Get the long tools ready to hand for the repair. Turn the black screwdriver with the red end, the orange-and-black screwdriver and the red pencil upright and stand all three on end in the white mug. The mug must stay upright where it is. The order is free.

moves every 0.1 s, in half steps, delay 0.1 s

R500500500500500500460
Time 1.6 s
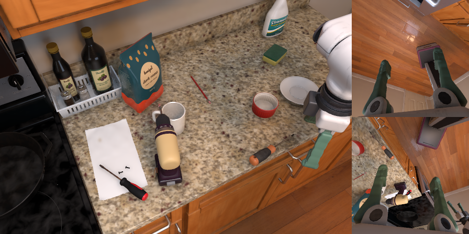C552 R570633335500600500470500405100e622577364 L457687240500600500530500595100e513651224

R485502514491514498460
R464506535481538494460
R450512552474554493500
R447514560473558494500
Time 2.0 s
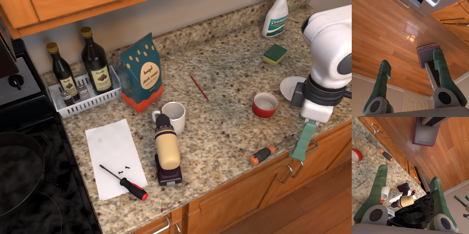C552 R565633340503599490452492412098e621576363 L457687240500600500530500595100e513651224

R447514562473558497460
R448512561475558501460
R451512561476558503460
R452514562476558503460
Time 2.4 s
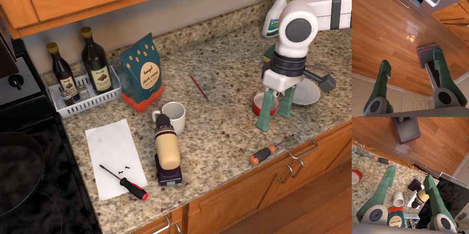C552 R553636354495595469420478445064e615575364 L457687240500600500530500595100e513651224

R451516564475558504467
R451516566475560507500
R453518568476560508500
R454518566478560510500
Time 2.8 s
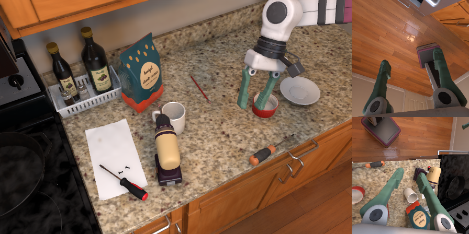C552 R543640368476587456406469489028e609576365 L457687240500600500530500595100e513651224

R457520566480560514500
R461520564480560517500
R465520563481560518500
R468524557484562518500
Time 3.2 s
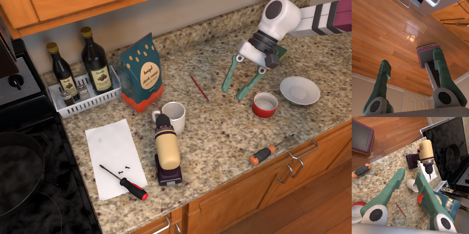C552 R534644382449576459415462536027e606581367 L457687240500600500530500595100e513651224

R474526550487562521500
R481522545493560523500
R491516546499556526500
R501512547503550527500
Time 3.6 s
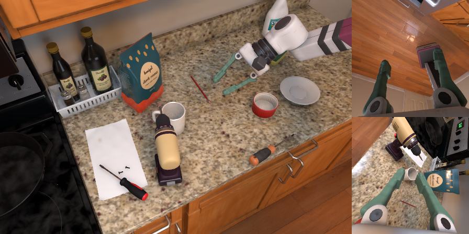C552 R529650393425563482446456571027e612586369 L457687240500600500530500595100e513651224

R505510542504546525500
R503516530501544523500
R494522516498540520500
R483524504497534516500
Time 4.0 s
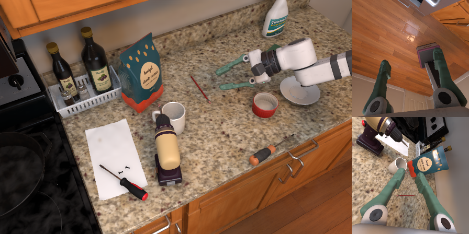C552 R530653402414549511481449584027e629602371 L457687240500600500530500595100e513651224

R476526497495532512500
R470528497495534509500
R473532519493544507500
R484536545490554505500
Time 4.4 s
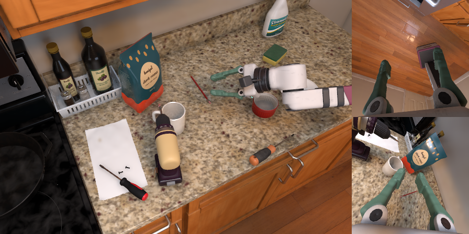C552 R525659402415543532508451587027e632633368 L457687240500600500530500595100e513651224

R492544560486560504500
R492548563482562505500
R496550564478560507500
R505550569475558510500
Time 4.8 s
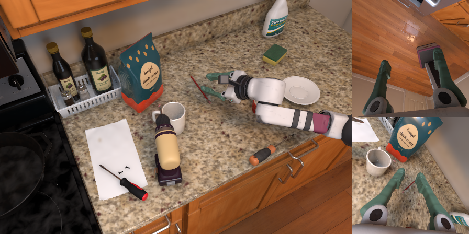C552 R522669415434546560547463580027e616658360 L457687240500600500530500595100e513651224

R513550576472558513500
R520550580468556515500
R524548581467554516500
R527544578466552517500
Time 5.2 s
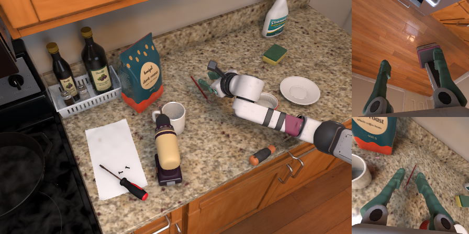C552 R525680431457556571579486560027e599662358 L457687240500600500530500595100e513651224

R523532555474540514500
hold
R507500507499506501500
R506496503
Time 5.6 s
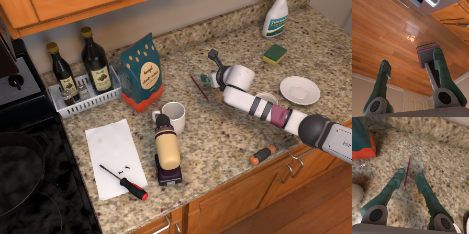C552 R528686440468564570591500542027e590658360 L457688240500600500530500595100e513651224

R504496501500500500500
R501504501 L500504500
R500520503e500518500 L500520500e500518500
R500536500e500536500 L500536500e500536500
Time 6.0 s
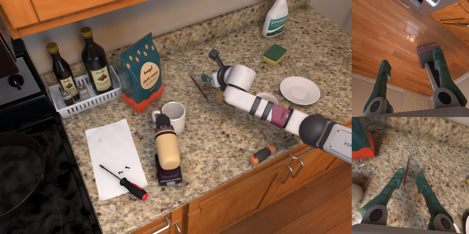C552 R528686440468564570591500541027e590657360 L457688240500600500530500595100e513651224

R500546500e500544500 L500546500e500544500
R500548500e499544499 L500548500e501544501
R500546500e499542499 L500546500e501542501
R500536500e501538501 L500536500e500538500
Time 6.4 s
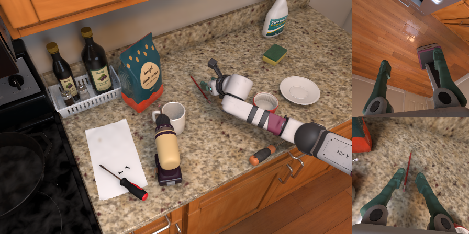C552 R528697440468564570591500541027e589666359 L457699240500600500530500595100e514660224

R500518500e502530504 L500518500e497530500
hold
hold
L501500499
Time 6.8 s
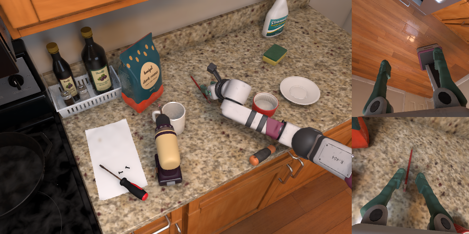C552 R528700441468564570591500541027e590672360 L457702240500600500530500595100e513666224

hold
hold
R497520506
R491550516500498500500
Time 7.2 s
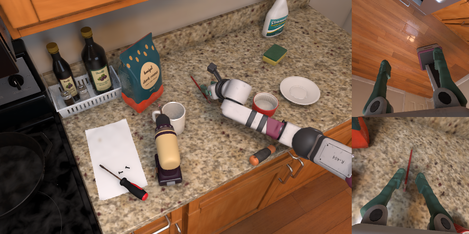C552 R528701441468564570591500541027e590672360 L457702240500600500530500595100e513666224

R487560518
R489548515
R495532512
R496522507
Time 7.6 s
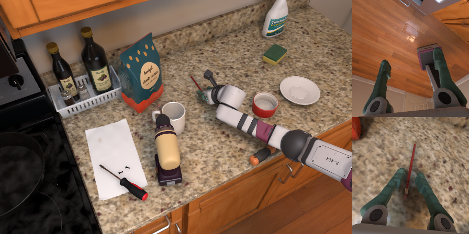C552 R526712444468564569591500542027e581672358 L457702240500600500530500595100e513666224

R499512504
hold
hold
R499512504499500499490
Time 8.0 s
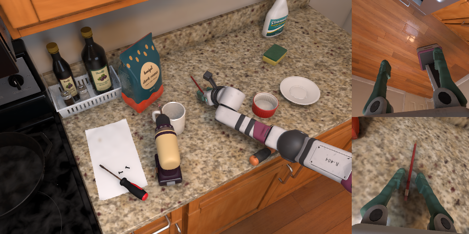C552 R526713445467564570591500542027e578670357 L457702239500600500530500595100e513666224

R499512504499500499490
R499512504499500499490
hold
hold
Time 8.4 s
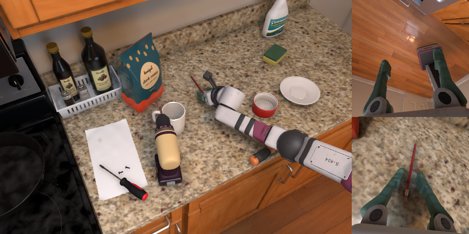C552 R526713445467564570591500542027e578670357 L457702239500600500530500595100e513666224

hold
hold
R500512506499502499490
R503512505499502499488
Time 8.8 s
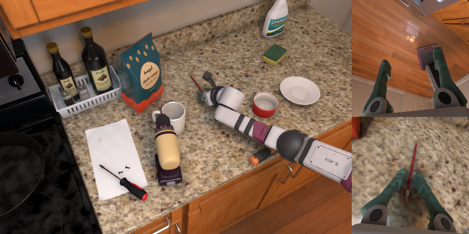C552 R525713445467564570590500543016e577670357 L457702239500600500530500595100e513666224

hold
R503510505
hold
hold
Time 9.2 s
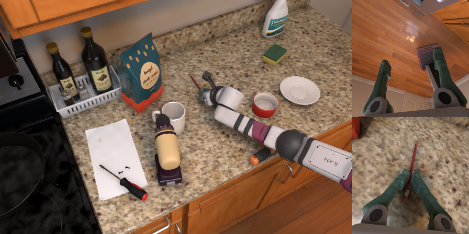C552 R525713445468564570591500542005e577670357 L457702239500600500530500595100e513666224

hold
R504510490491504495500
R506512476483508492500
R506512460474512490500
R507514447468514488500
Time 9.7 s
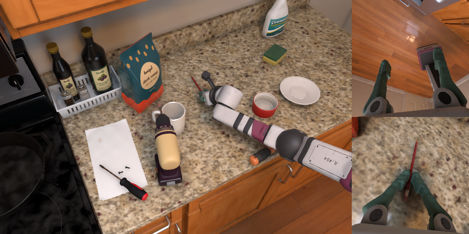C552 R525713443471569567592500540005e578670357 L457702240500600500531500595100e513666224

R505514443464514486500
R505514443464514486500 L497502500
R502514440463512488500
R502514440464510489500 L499500501
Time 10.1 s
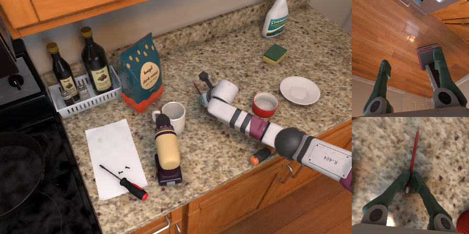C552 R527714432484585551595500530005e575668357 L457702240500600500530500595100e513666224

R504514442463510491500
R504514442463510491500
R504512447467508492500
R503512457474506493500 L497502503
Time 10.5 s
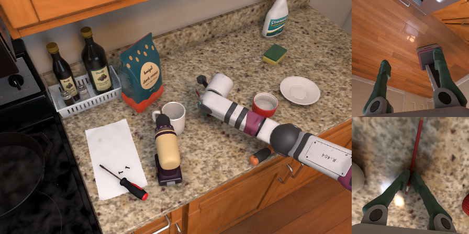C552 R527715420493595529597500523005e571664358 L457702240500600500530500595100e513666224

R503512476483504495500
R502510486
R502510491
L500500500
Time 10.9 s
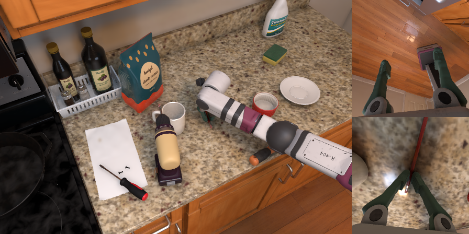C552 R527715415496598518598500520005e569662358 L457702240500600500530500595100e513666224

hold
hold
R501506496
R501502499
R500500500
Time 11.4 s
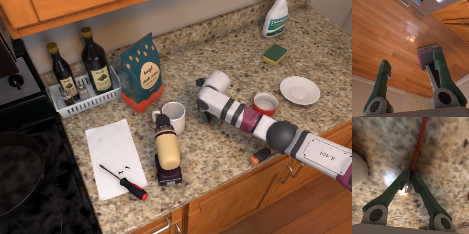C552 R527715415496598517598500520005e569662358 L457702240500600500530500595100e513666224

hold
R500498500
R500494500
R500490500
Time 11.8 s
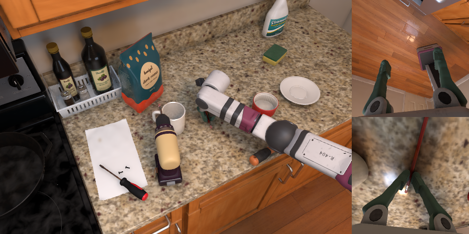C552 R527715415497599517598500520005e569661358 L457702240500600500530500595100e513666224

R501486499
R503478494
R502466491
R497442489496504504500
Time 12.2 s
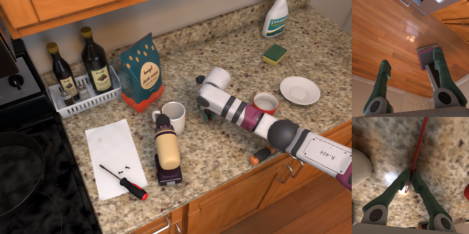C552 R528711414497599517598500520005e570662359 L457702240500600500530500595100e513666224

R489420485492512509500
R481424483487520512500
R473438482483524517500
R471450482481528518500
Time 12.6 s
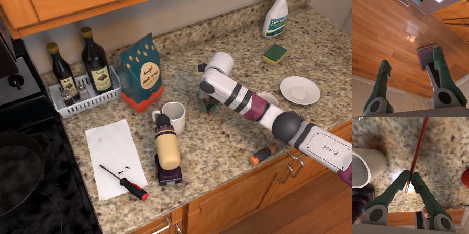C552 R525695411491599511599508509005e572658362 L457702240500600500530500595100e513666224

R469456483480528517500
R471460485480526517500
R471462485481526518500
R468460485481528518500
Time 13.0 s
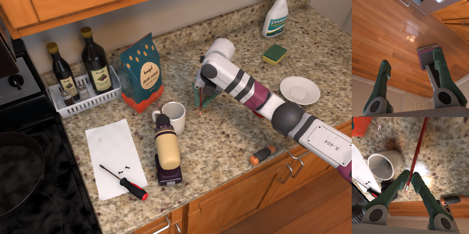C552 R518686407479598500597521486005e571651365 L457702240500600500530500595100e513666224

R468462485478528518500
R468462485478526518500
R467464486481526518500
R467462486480526517500
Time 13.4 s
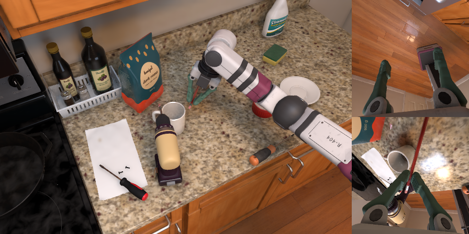C552 R511678404465593491588529463005e571646366 L457702240500600500530500595100e513666224

R468462488480526517500
R467464489480526517500
R465464488478526518500
R467464489478526518500
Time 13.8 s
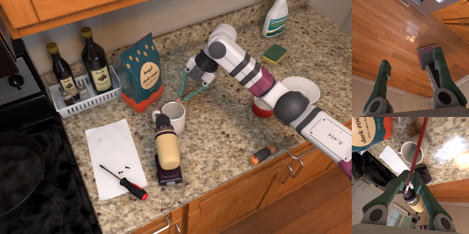C552 R503670401451586485574532441005e571643367 L457702240500600500530500595100e513666224

R465466491480526517500
R465466491478526515500
R464468489477524517500
R464472489477524517500
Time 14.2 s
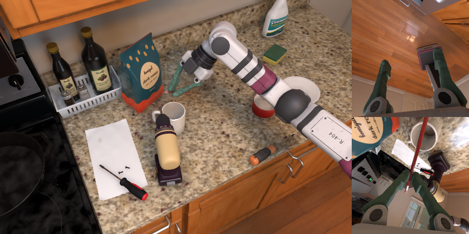C552 R496662399438577483557529423005e571642368 L457702240500600500530500595100e513666224

R463476488477524517500
R463482488477524517500
R462486485477524517500
R461494484474524517500
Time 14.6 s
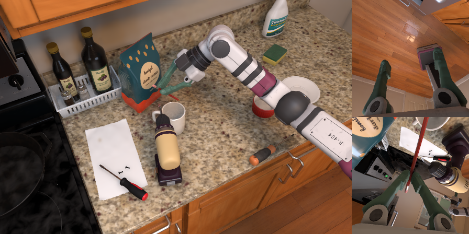C552 R487657397426565483538519410005e572643367 L457702240500600500530500595100e513666224

R464502484475520516500
R475502489486512509500
R493502496
hold
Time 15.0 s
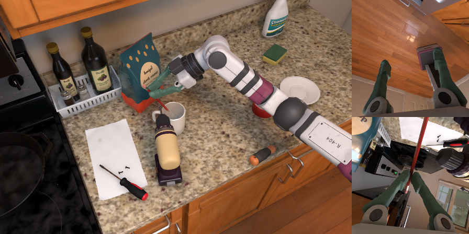C552 R481657394419556484525509404005e571648366 L457702240500600500530500595100e513666224

hold
R501498499499500501500
R500500500
R504514501
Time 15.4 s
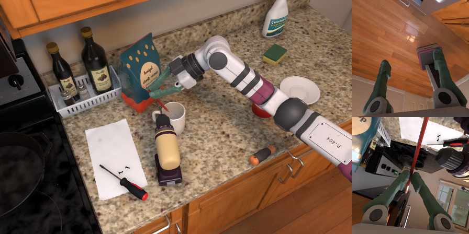C552 R481657394418556484525509404005e572648366 L457702240500600500530500595100e513666224

R513536504500500503500
R523558510
R531572517
R531576517
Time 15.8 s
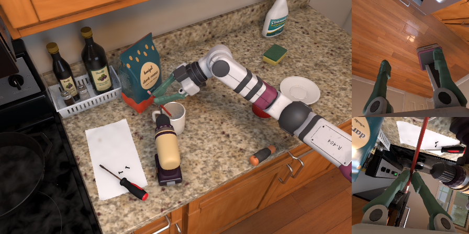C552 R484667395418555484525509404005e576652367 L457702240500600500530500595100e513666224

R528570514
R522562509
R512546508
R510532507
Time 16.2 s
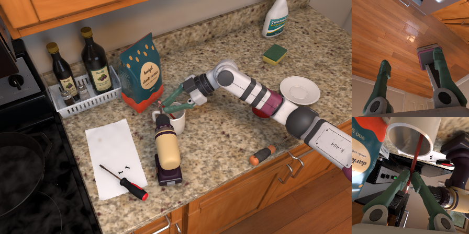C552 R490681398418554484525509404005e582658367 L457702240500600500530500595100e513666224

R512524505
R509514502500500500530
hold
hold
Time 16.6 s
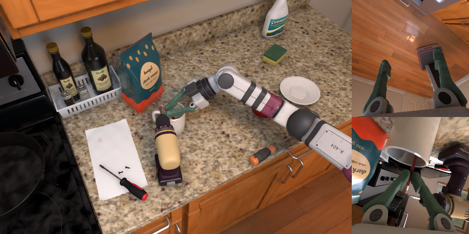C552 R492685399418554483525509404005e583659366 L457702240500600500530500595100e513666224

hold
hold
hold
hold
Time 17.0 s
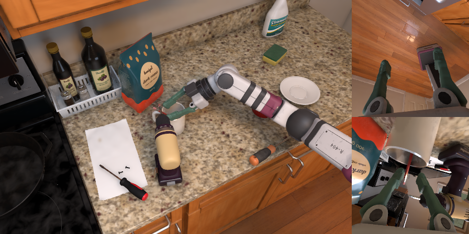C552 R492685399418554483525509404035e583659366 L457702240500600500530500595100e513666224

hold
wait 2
R530464505
R556428507
R545406495494504492500
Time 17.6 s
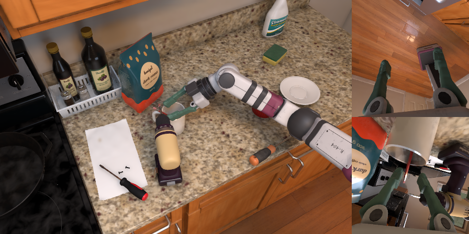C552 R494682400418554484525509404036e586658368 L457703240500600500530500595100e513666224

R514402478485508487520
R479412460483512483500
R453428445482514478500
R437452433483518477500
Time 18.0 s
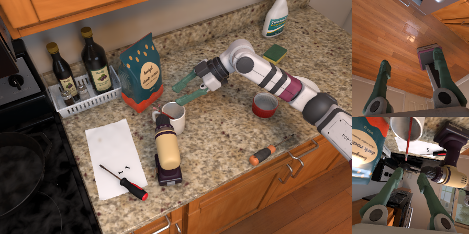C552 R498662396422560484519499402036e590650372 L458702240500600500531500595100e513666224

R429476426487522475500 L497502500
R431496422490524475500
R433506419493526475500
R440518417496530475500 L501498499
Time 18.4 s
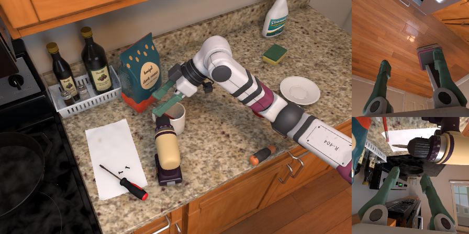C552 R483656380432572489502486401056e567651363 L457702240500600500530500595100e513666224

R447528415500532473500
R456538415503534473500
R464546417506536473500
R472556421508538473500
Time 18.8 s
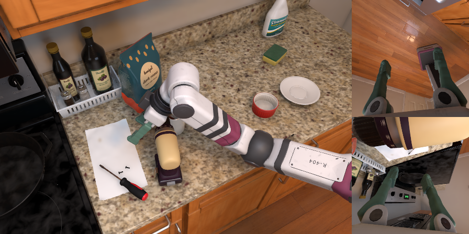C552 R472662361446584502476487404056e546653341 L457702240500600500530500595100e513666224

R479566425513536474500
R488580438516532479500
R496594456516526485500
R504602477516520491500
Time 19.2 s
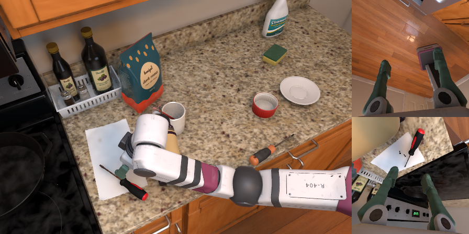C552 R467676345466592521450501414056e537655319 L457702240500600500530500595100e513666224

R510600495514514494500
R509562502
R503520503503502500500
R501502501501500501500
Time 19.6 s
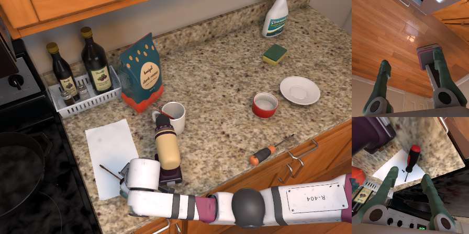C552 R468695342475591533441512420056e539661310 L457702240500600500530500595100e513666224

hold
hold
R496530507 L500500500
R494560513500498500500
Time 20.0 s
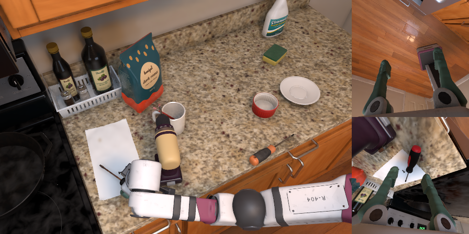C552 R468696342474591533441512420056e539662310 L457702240500600500530500595100e513666224

R495562514
R496548513
R498536509
R497526506
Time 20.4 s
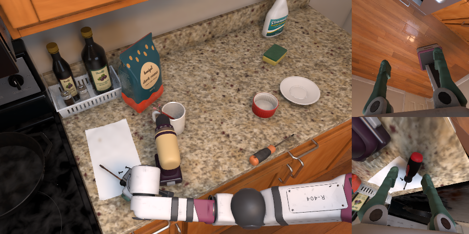C552 R467708345474591533442513420056e540662311 L457702240500600500530500595100e513666224

R499514504
hold
hold
R500498500500500500460
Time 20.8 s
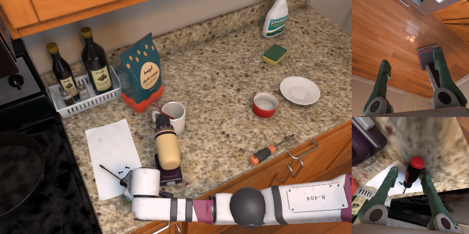C552 R466712346474591533442512420056e539662311 L457702240500600500530500595100e513666224

R501498499500500500460
R501500499500500500460
hold
R500500500500500500460
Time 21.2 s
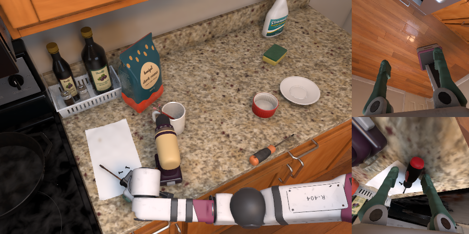C552 R467712346474591533442512420052e539662311 L457702240500600500530500595100e513666224

R500498500500500500460
R500498500500500500460
hold
R500500500
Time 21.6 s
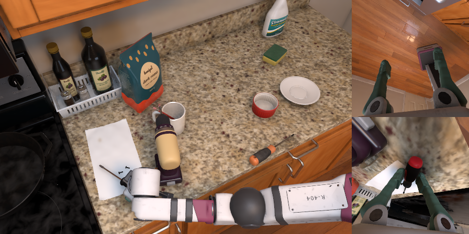C552 R466711346474591533442512420028e539662311 L457702240500600500530500595100e513666224

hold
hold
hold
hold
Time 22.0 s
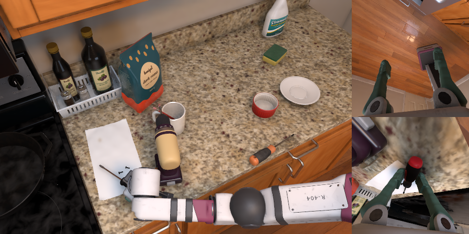C552 R466712346474591533442512420027e539662311 L457702240500600500530500595100e513666224

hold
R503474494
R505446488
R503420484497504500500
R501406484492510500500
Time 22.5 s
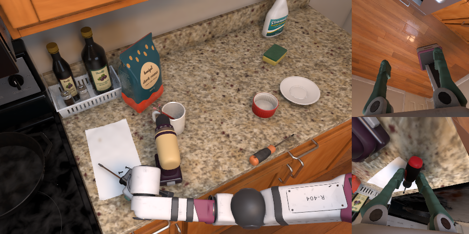C552 R467706345474591533442512420028e540663311 L457702240500600500530500595100e513666224

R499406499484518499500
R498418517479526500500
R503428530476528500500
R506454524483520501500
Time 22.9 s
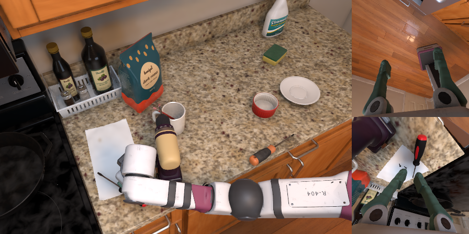C552 R467687344477593527432504427014e536653314 L457702240500600500530500595100e513666224

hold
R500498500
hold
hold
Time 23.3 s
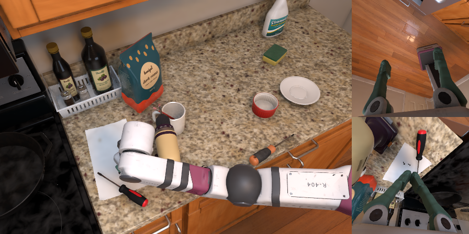C552 R467681347479595522425498433000e534648318 L457702240500600500530500595100e513666224

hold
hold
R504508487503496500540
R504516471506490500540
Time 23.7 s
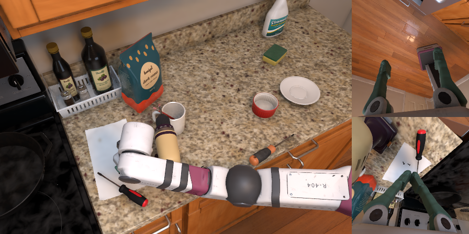C552 R467681347479595522425498433000e534647318 L457702240500600500530500595100e513666224

R505526464511484499540
R504534463514480499540
R503546470514478499540
R499554480514478499540
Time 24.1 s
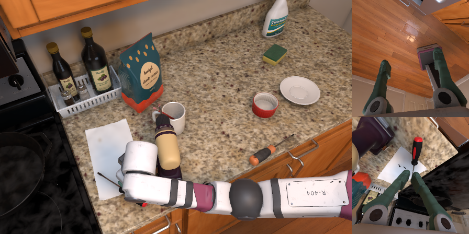C552 R468686340476593526433504426009e537656312 L457702240500600500530500595100e513666224

R498558490513482498539
R497556500508488500500
R496554504504492501500
R495550506
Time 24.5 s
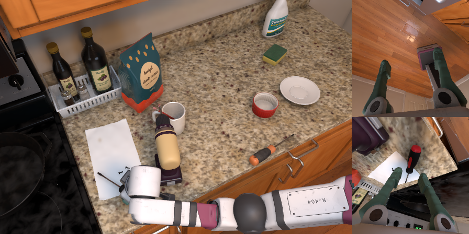C552 R467698338473591531444512418044e540663308 L457702240500600500530500595100e513666224

R496544507501500501500
R498538509
R497530506
R497522506
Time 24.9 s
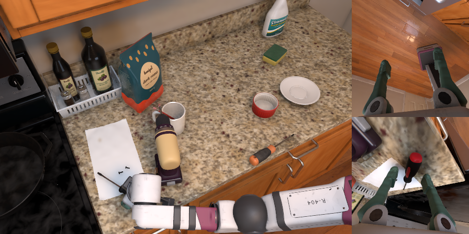C552 R467709339472591532445512417056e541664308 L457702240500600500530500595100e513666224

hold
R500502500
R500500500500500500460
R500500500500500500460
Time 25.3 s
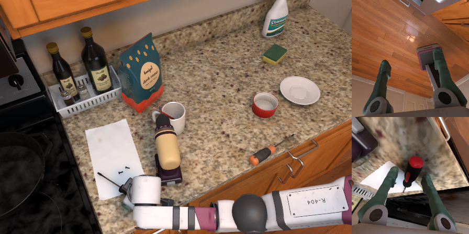C552 R466712340472591532445512417056e540664308 L457702240500600500530500595100e513666224

R500500500500500500460
hold
hold
R500498500500500500460
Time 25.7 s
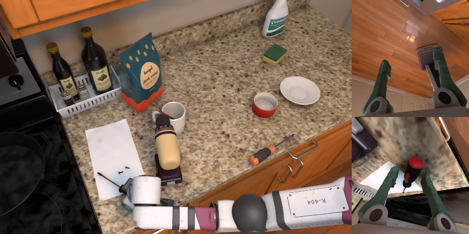C552 R466712340472591532445512417052e540664308 L457702240500600500530500595100e513666224

R500498500500500500460
R500500500500500500464
hold
hold
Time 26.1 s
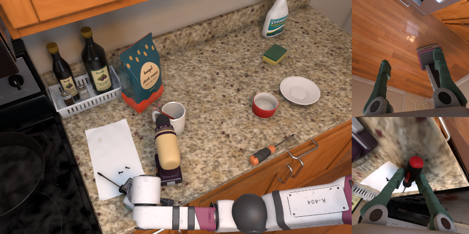C552 R466712340472591532445512417028e540664308 L457702240500600500530500595100e513666224

hold
hold
hold
hold
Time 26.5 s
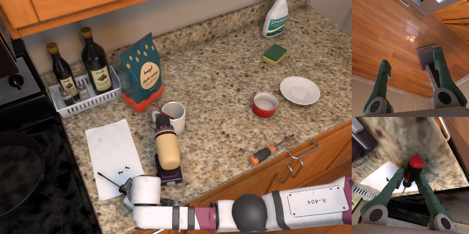C552 R466712340472591532445512417027e540664308 L457702240500600500530500595100e513666224

R504474493
R507446490
R507422493496504499500
R505408497490512499500
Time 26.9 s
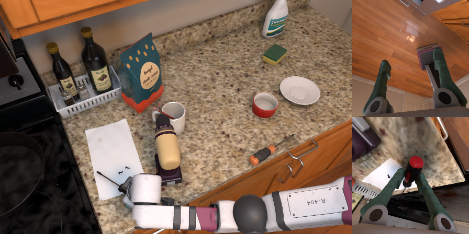C552 R467706339472591532445512417027e541665308 L457702240500600500530500595100e513666224

R502408513483520501500
R500418530479524503500
R501428538476526503500
R501436541475528501500
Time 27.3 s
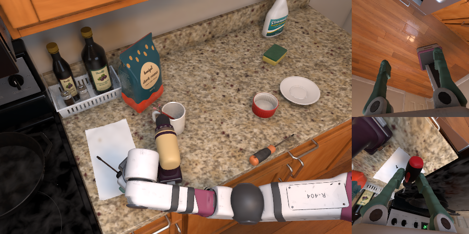C552 R467688341475594525435502424027e537656313 L457702240500600500530500595100e513666224

R504442541476528503500
R507444541476526506500
R511446542475526507500
R512448543473526506500
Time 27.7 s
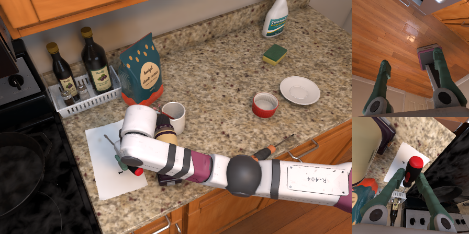C552 R468675350477596512420488441027e534643324 L457702240500600500530500595100e513666224

R514452545475526507500
R517454544475526507500
R521458546476524508500
R525460547476524508500
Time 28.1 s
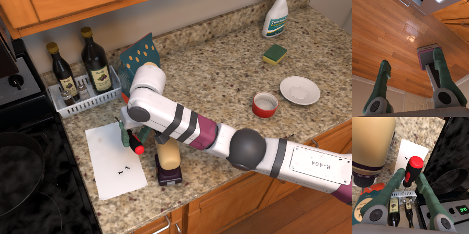C552 R471664360473596498411474462027e536634334 L457702240500600500530500595100e513666224

R528464547475524510500
R530468548474524511500
R532472548474524511500
R535474548475524513500
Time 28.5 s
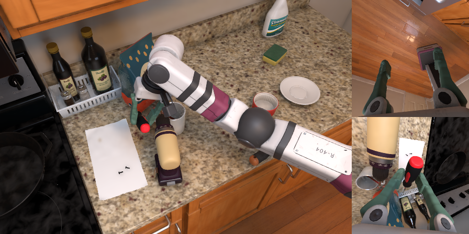C552 R477657371464592486409462484027e542630345 L457702240500600500530500595100e513666224

R536476543477522514500
R538478542477522514500
R539482540475522516500
R542486537475522516500
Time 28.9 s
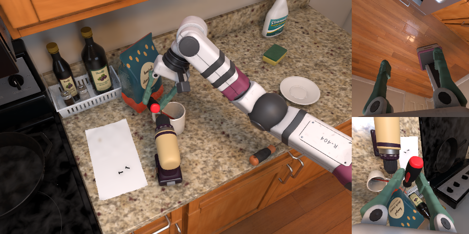C552 R484651381452585477412453509027e553633357 L457702240500600500530500595100e513666224

R541490532475522516500
R541492526475522516500
R539496519473522516500
R539500513473520516500
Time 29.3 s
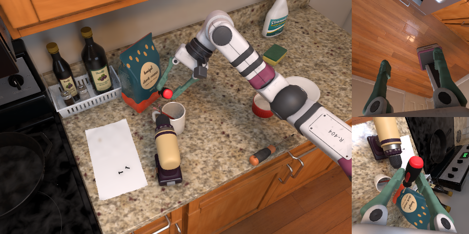C552 R493649388438573472422447533027e570638368 L457702240500600500530500595100e513666224

R539504505473518516500
R534508498473518516500
R532510494471518514500
R531512490471518514500
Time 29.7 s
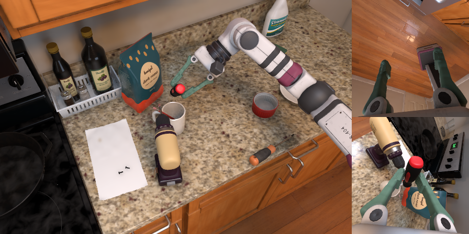C552 R501650389426559468435448555027e590641374 L457702240500600500530500595100e513666224

R529512488471518514500
R526512489474518511500
R517506493483510507500
R505502497
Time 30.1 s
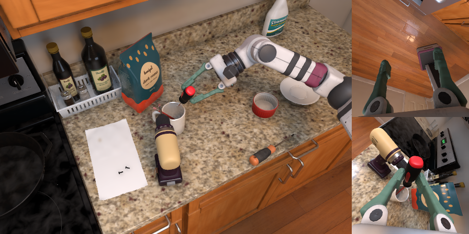C552 R508653387416545469449456574027e608639376 L457702240500600500530500595100e513666224

hold
R497500500500500500500
R499504501
R496524504
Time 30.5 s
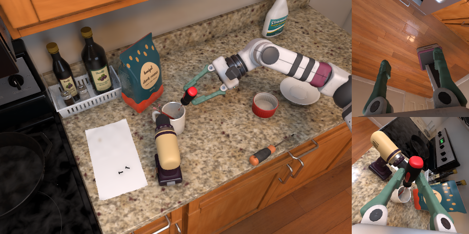C552 R508653387416543468450457575027e609639376 L457702240500600500530500595100e513666224

R492546512501502499500
R486564522
R482576532
R483574531
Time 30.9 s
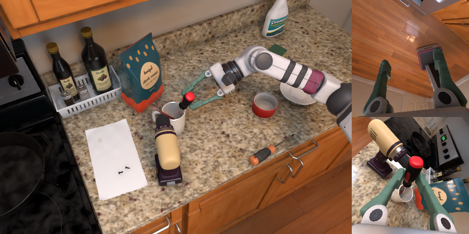C552 R506662390415543469450457576027e605646374 L457702240500600500530500595100e513666224

R486564528
R490548520
R494536513
R496526510
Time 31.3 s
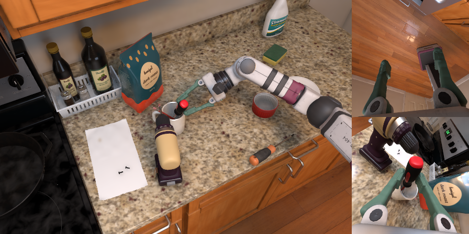C552 R503677396415543469450458576027e596654371 L457702240500600500530500595100e513666224

R498518509501500499530
R497510506
R499502501
hold
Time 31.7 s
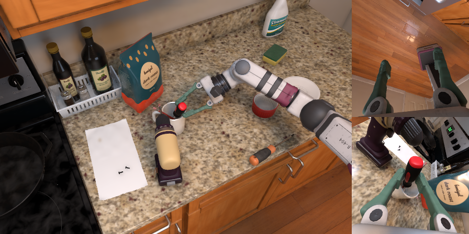C552 R502681398416544469450457575027e592655370 L457702240500600500530500595100e513666224

hold
hold
hold
hold
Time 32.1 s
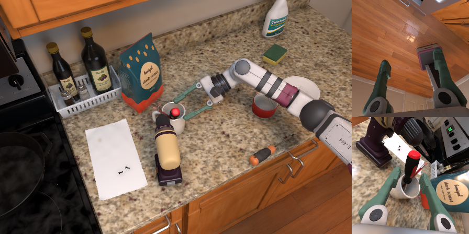C552 R502681398416544469450457575050e592655370 L457702240500600500530500595100e513666224

hold
hold
R533470505
R566446511
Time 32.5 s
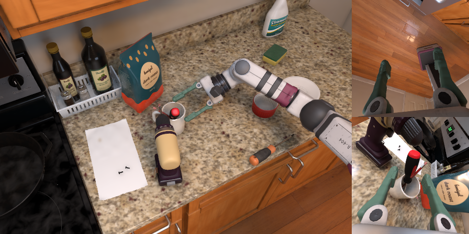C552 R503681398416544469450458575057e592655370 L457702240500600500530500595100e513666224

R588458498503500484500
R595488483505502464500
R592518469507502450500
R586538461508504443500
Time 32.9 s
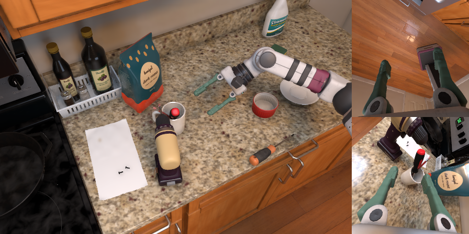C552 R522674397424559472444464575057e611644374 L457702240500600500531500595100e513666224

R581548457510506441500
R583550456511506443500
R585550456514508445500
R588548455514510448500
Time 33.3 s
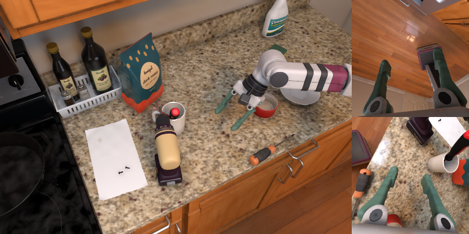C552 R539685388455587481437484576057e621633374 L457702240500600500530500595100e513666224

R590544454514510451500
R588540455514510454500
R588538455515512460500
R583534459515512465500
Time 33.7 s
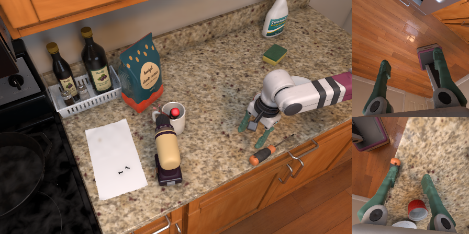C552 R558694378487599495440496580057e626628373 L457702240500600500530500595100e513666224

R552520474509506478500
R519506490
hold
hold
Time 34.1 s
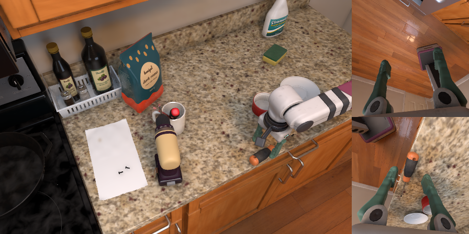C552 R568698373499600501443499582057e629628372 L457702240500600500530500595100e513666224

R504532501499502499500
R507562501
R507564501
R504552501
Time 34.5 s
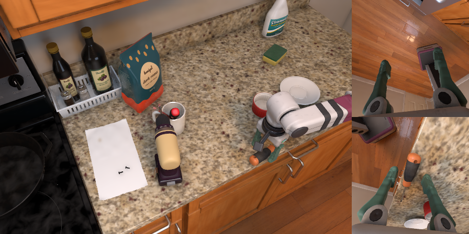C552 R568706373500600499444500583057e631643370 L457702240500600500530500595100e513666224

R501538499
R500528497
R499516499
hold
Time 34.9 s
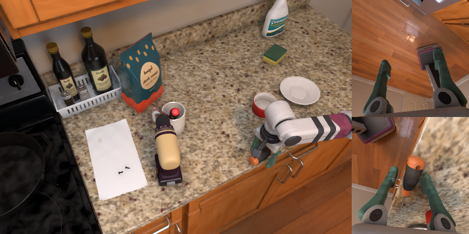C552 R569714373500600500444500583057e631659365 L457702240500600500530500595100e513666224

hold
R500500500500500500460
R501500499500500500460
R501498499500500500460
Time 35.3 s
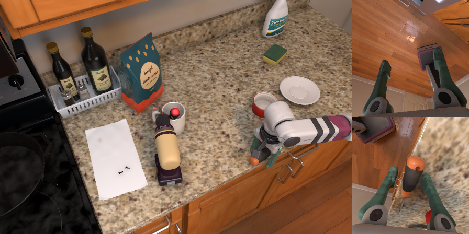C552 R569715374500600500444500583057e630661364 L457702240500600500530500595100e513666224

hold
R500500500500500500460
R500502500500500500460
R500500500500500500463
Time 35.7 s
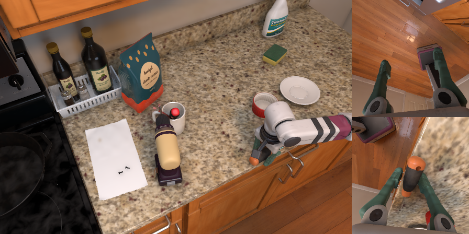C552 R569715373500600500444500583033e631660364 L457702240500600500530500595100e513666224

hold
hold
hold
hold
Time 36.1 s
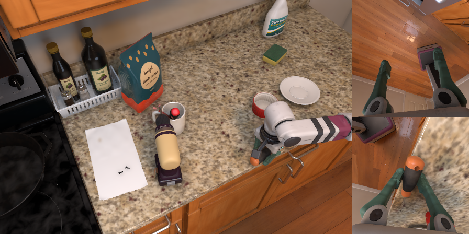C552 R569715373500600500444500583030e631661364 L457702240500600500530500595100e513666224

hold
R500472500
R499444501
R490430505497502503500
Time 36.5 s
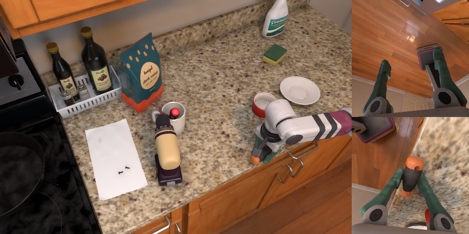C552 R569710374500600500444500583030e631657366 L457702240500600500530500595100e513666224

R478426510496506507500
R457432524491514516500
R440440537484518524500
R435448546483520528500
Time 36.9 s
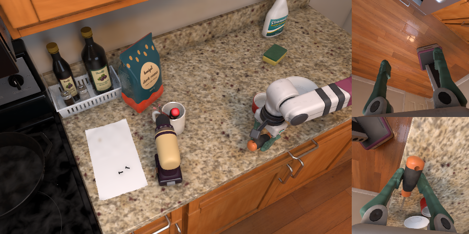C552 R562696377492600496450500587029e628628373 L457702240500600500530500595100e513666224

R439456547486520531500
R446460545487520529500
R449460543487520529500
R450462541486518531500
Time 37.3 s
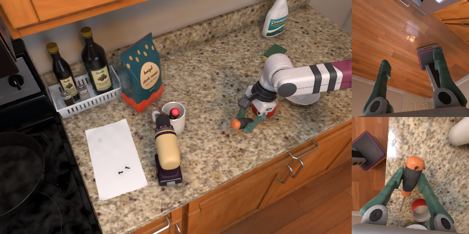C552 R549686387469594487464501593029e624623373 L457702240500600500530500595100e513666224

R451462542486518531500
R454462542487518529500
R457464542487520529500
R460464542486520531500
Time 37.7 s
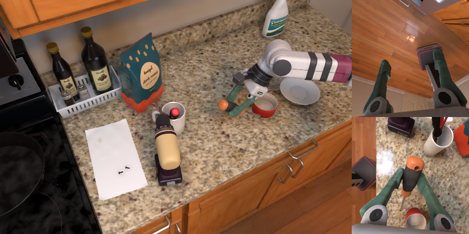C552 R539678397447583483476505597029e622626374 L457702240500600500530500595100e513666224

R461462540486518531500
R463460542489518530500
R463460542489518530500
R462462539486518531500
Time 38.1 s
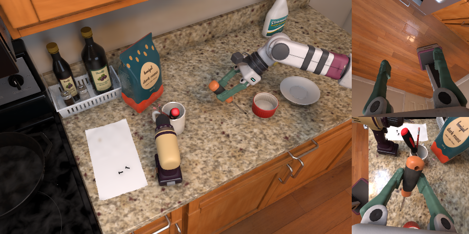C552 R530669406427567484489511599029e619631375 L457702240500600500530500595100e513666224

R462464539486518531500
R464464540486518531500
R465462539486516531500
R465464539488516532500
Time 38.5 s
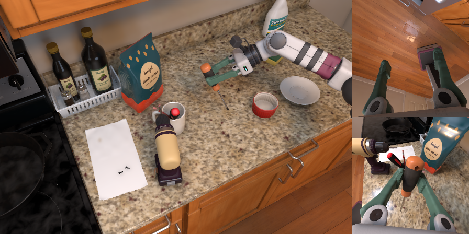C552 R522661415412546488498521598029e614636375 L457702240500600500530500595100e513666224

R464466537488518532500
R461468535486518531500
R459470533486518531500
R456474531486518531500
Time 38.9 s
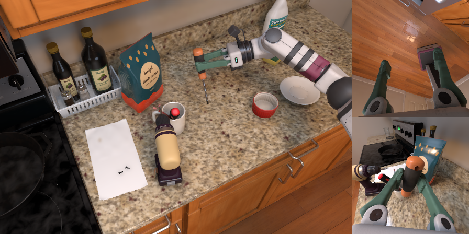C552 R514654423403523496503531595029e606640375 L457702240500600500530500595100e513666224

R455480527486518531500
R450486523487518529500
R448490516487518526500
R466496508491512516500
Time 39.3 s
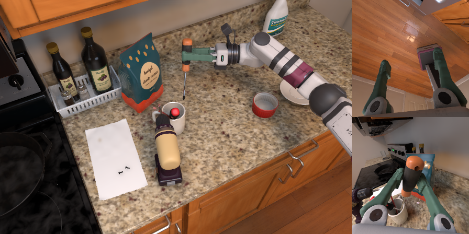C552 R503650428400501508507542590029e596644374 L457702240500600500530500595100e513666224

hold
hold
hold
hold
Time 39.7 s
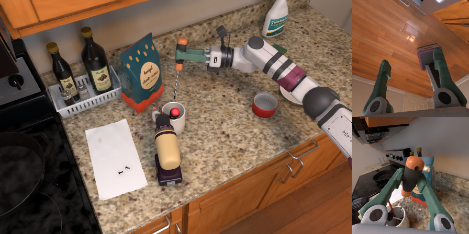C552 R500650429401497511509545589029e592646373 L457702240500600500530500595100e513666224

hold
R495522488
R492548476
R490568467
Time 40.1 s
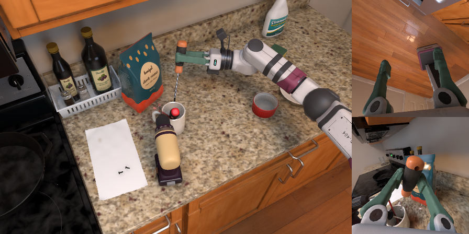C552 R500654427401497511509545589029e593647373 L457702240500600500530500595100e513666224

R489576464
R490572467
R490562469
R493550475500498500500
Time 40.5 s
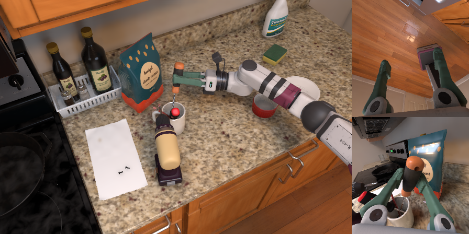C552 R497669420401497511509545589029e594656370 L457702240500600500530500595100e513666224

R495536482
R496526486
R498518490500500500530
R500510494
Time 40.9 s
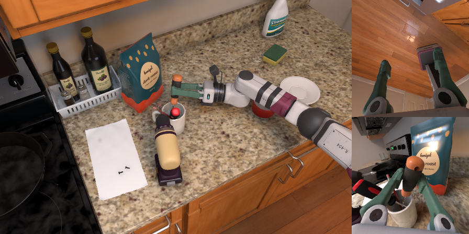C552 R496677417401496511508545589029e592661368 L457702240500600500530500595100e513666224

hold
R501500499
hold
hold
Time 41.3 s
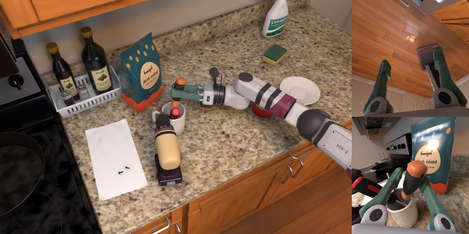C552 R496678416401496511508545589041e592662367 L457702240500600500530500595100e513666224

hold
hold
hold
hold
R524490503
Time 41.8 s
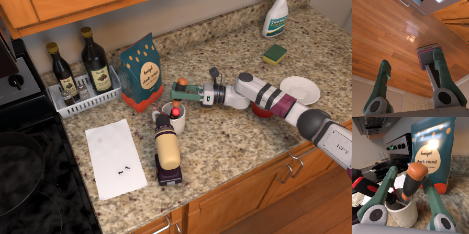C552 R496678416401496511508545589060e592662367 L457702240500600500530500595100e513666224

R548482506
R565478505
R574476507503498497540
R579480511505494488500
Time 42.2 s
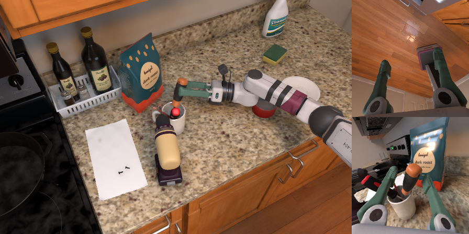C552 R505675417401497511509545589060e602660369 L457702240500600500530500595100e513666224

R577488516509492481500
R579494517510492482500
R575498516509492484500
R547500510505494491500
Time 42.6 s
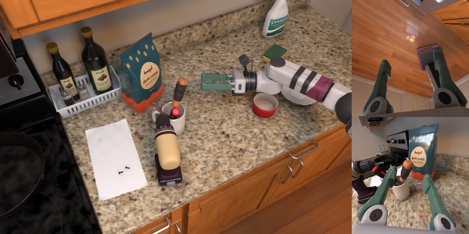C552 R522672420401508507509539592065e616649372 L457702240500600500530500595100e513666224

hold
hold
R497500500
hold
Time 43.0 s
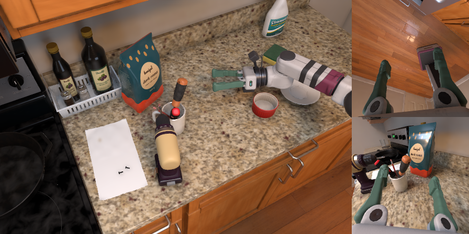C552 R528672422401511505509536593099e619646373 L457702240500600500530500595100e513666224

hold
hold
hold
hold
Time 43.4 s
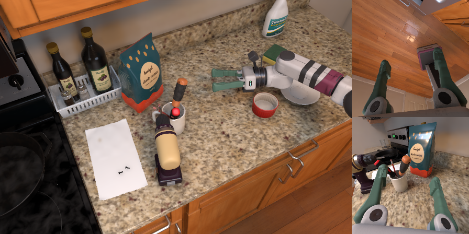C552 R528672421401511505508536593100e619646373 L457702240500600500530500595100e513666224

hold
hold
hold
hold
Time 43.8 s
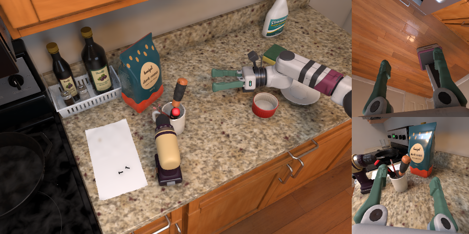C552 R528672422401511505508536593100e619646373 L457702240500600500530500595100e513666224

hold
hold
hold
hold
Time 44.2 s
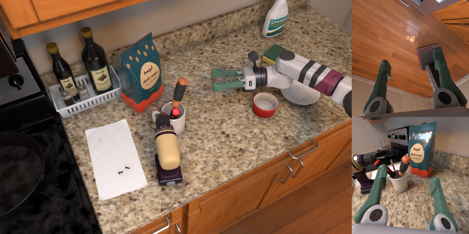C552 R528672422401511505508536593100e619646373 L457702240500600500530500595100e513666224

done
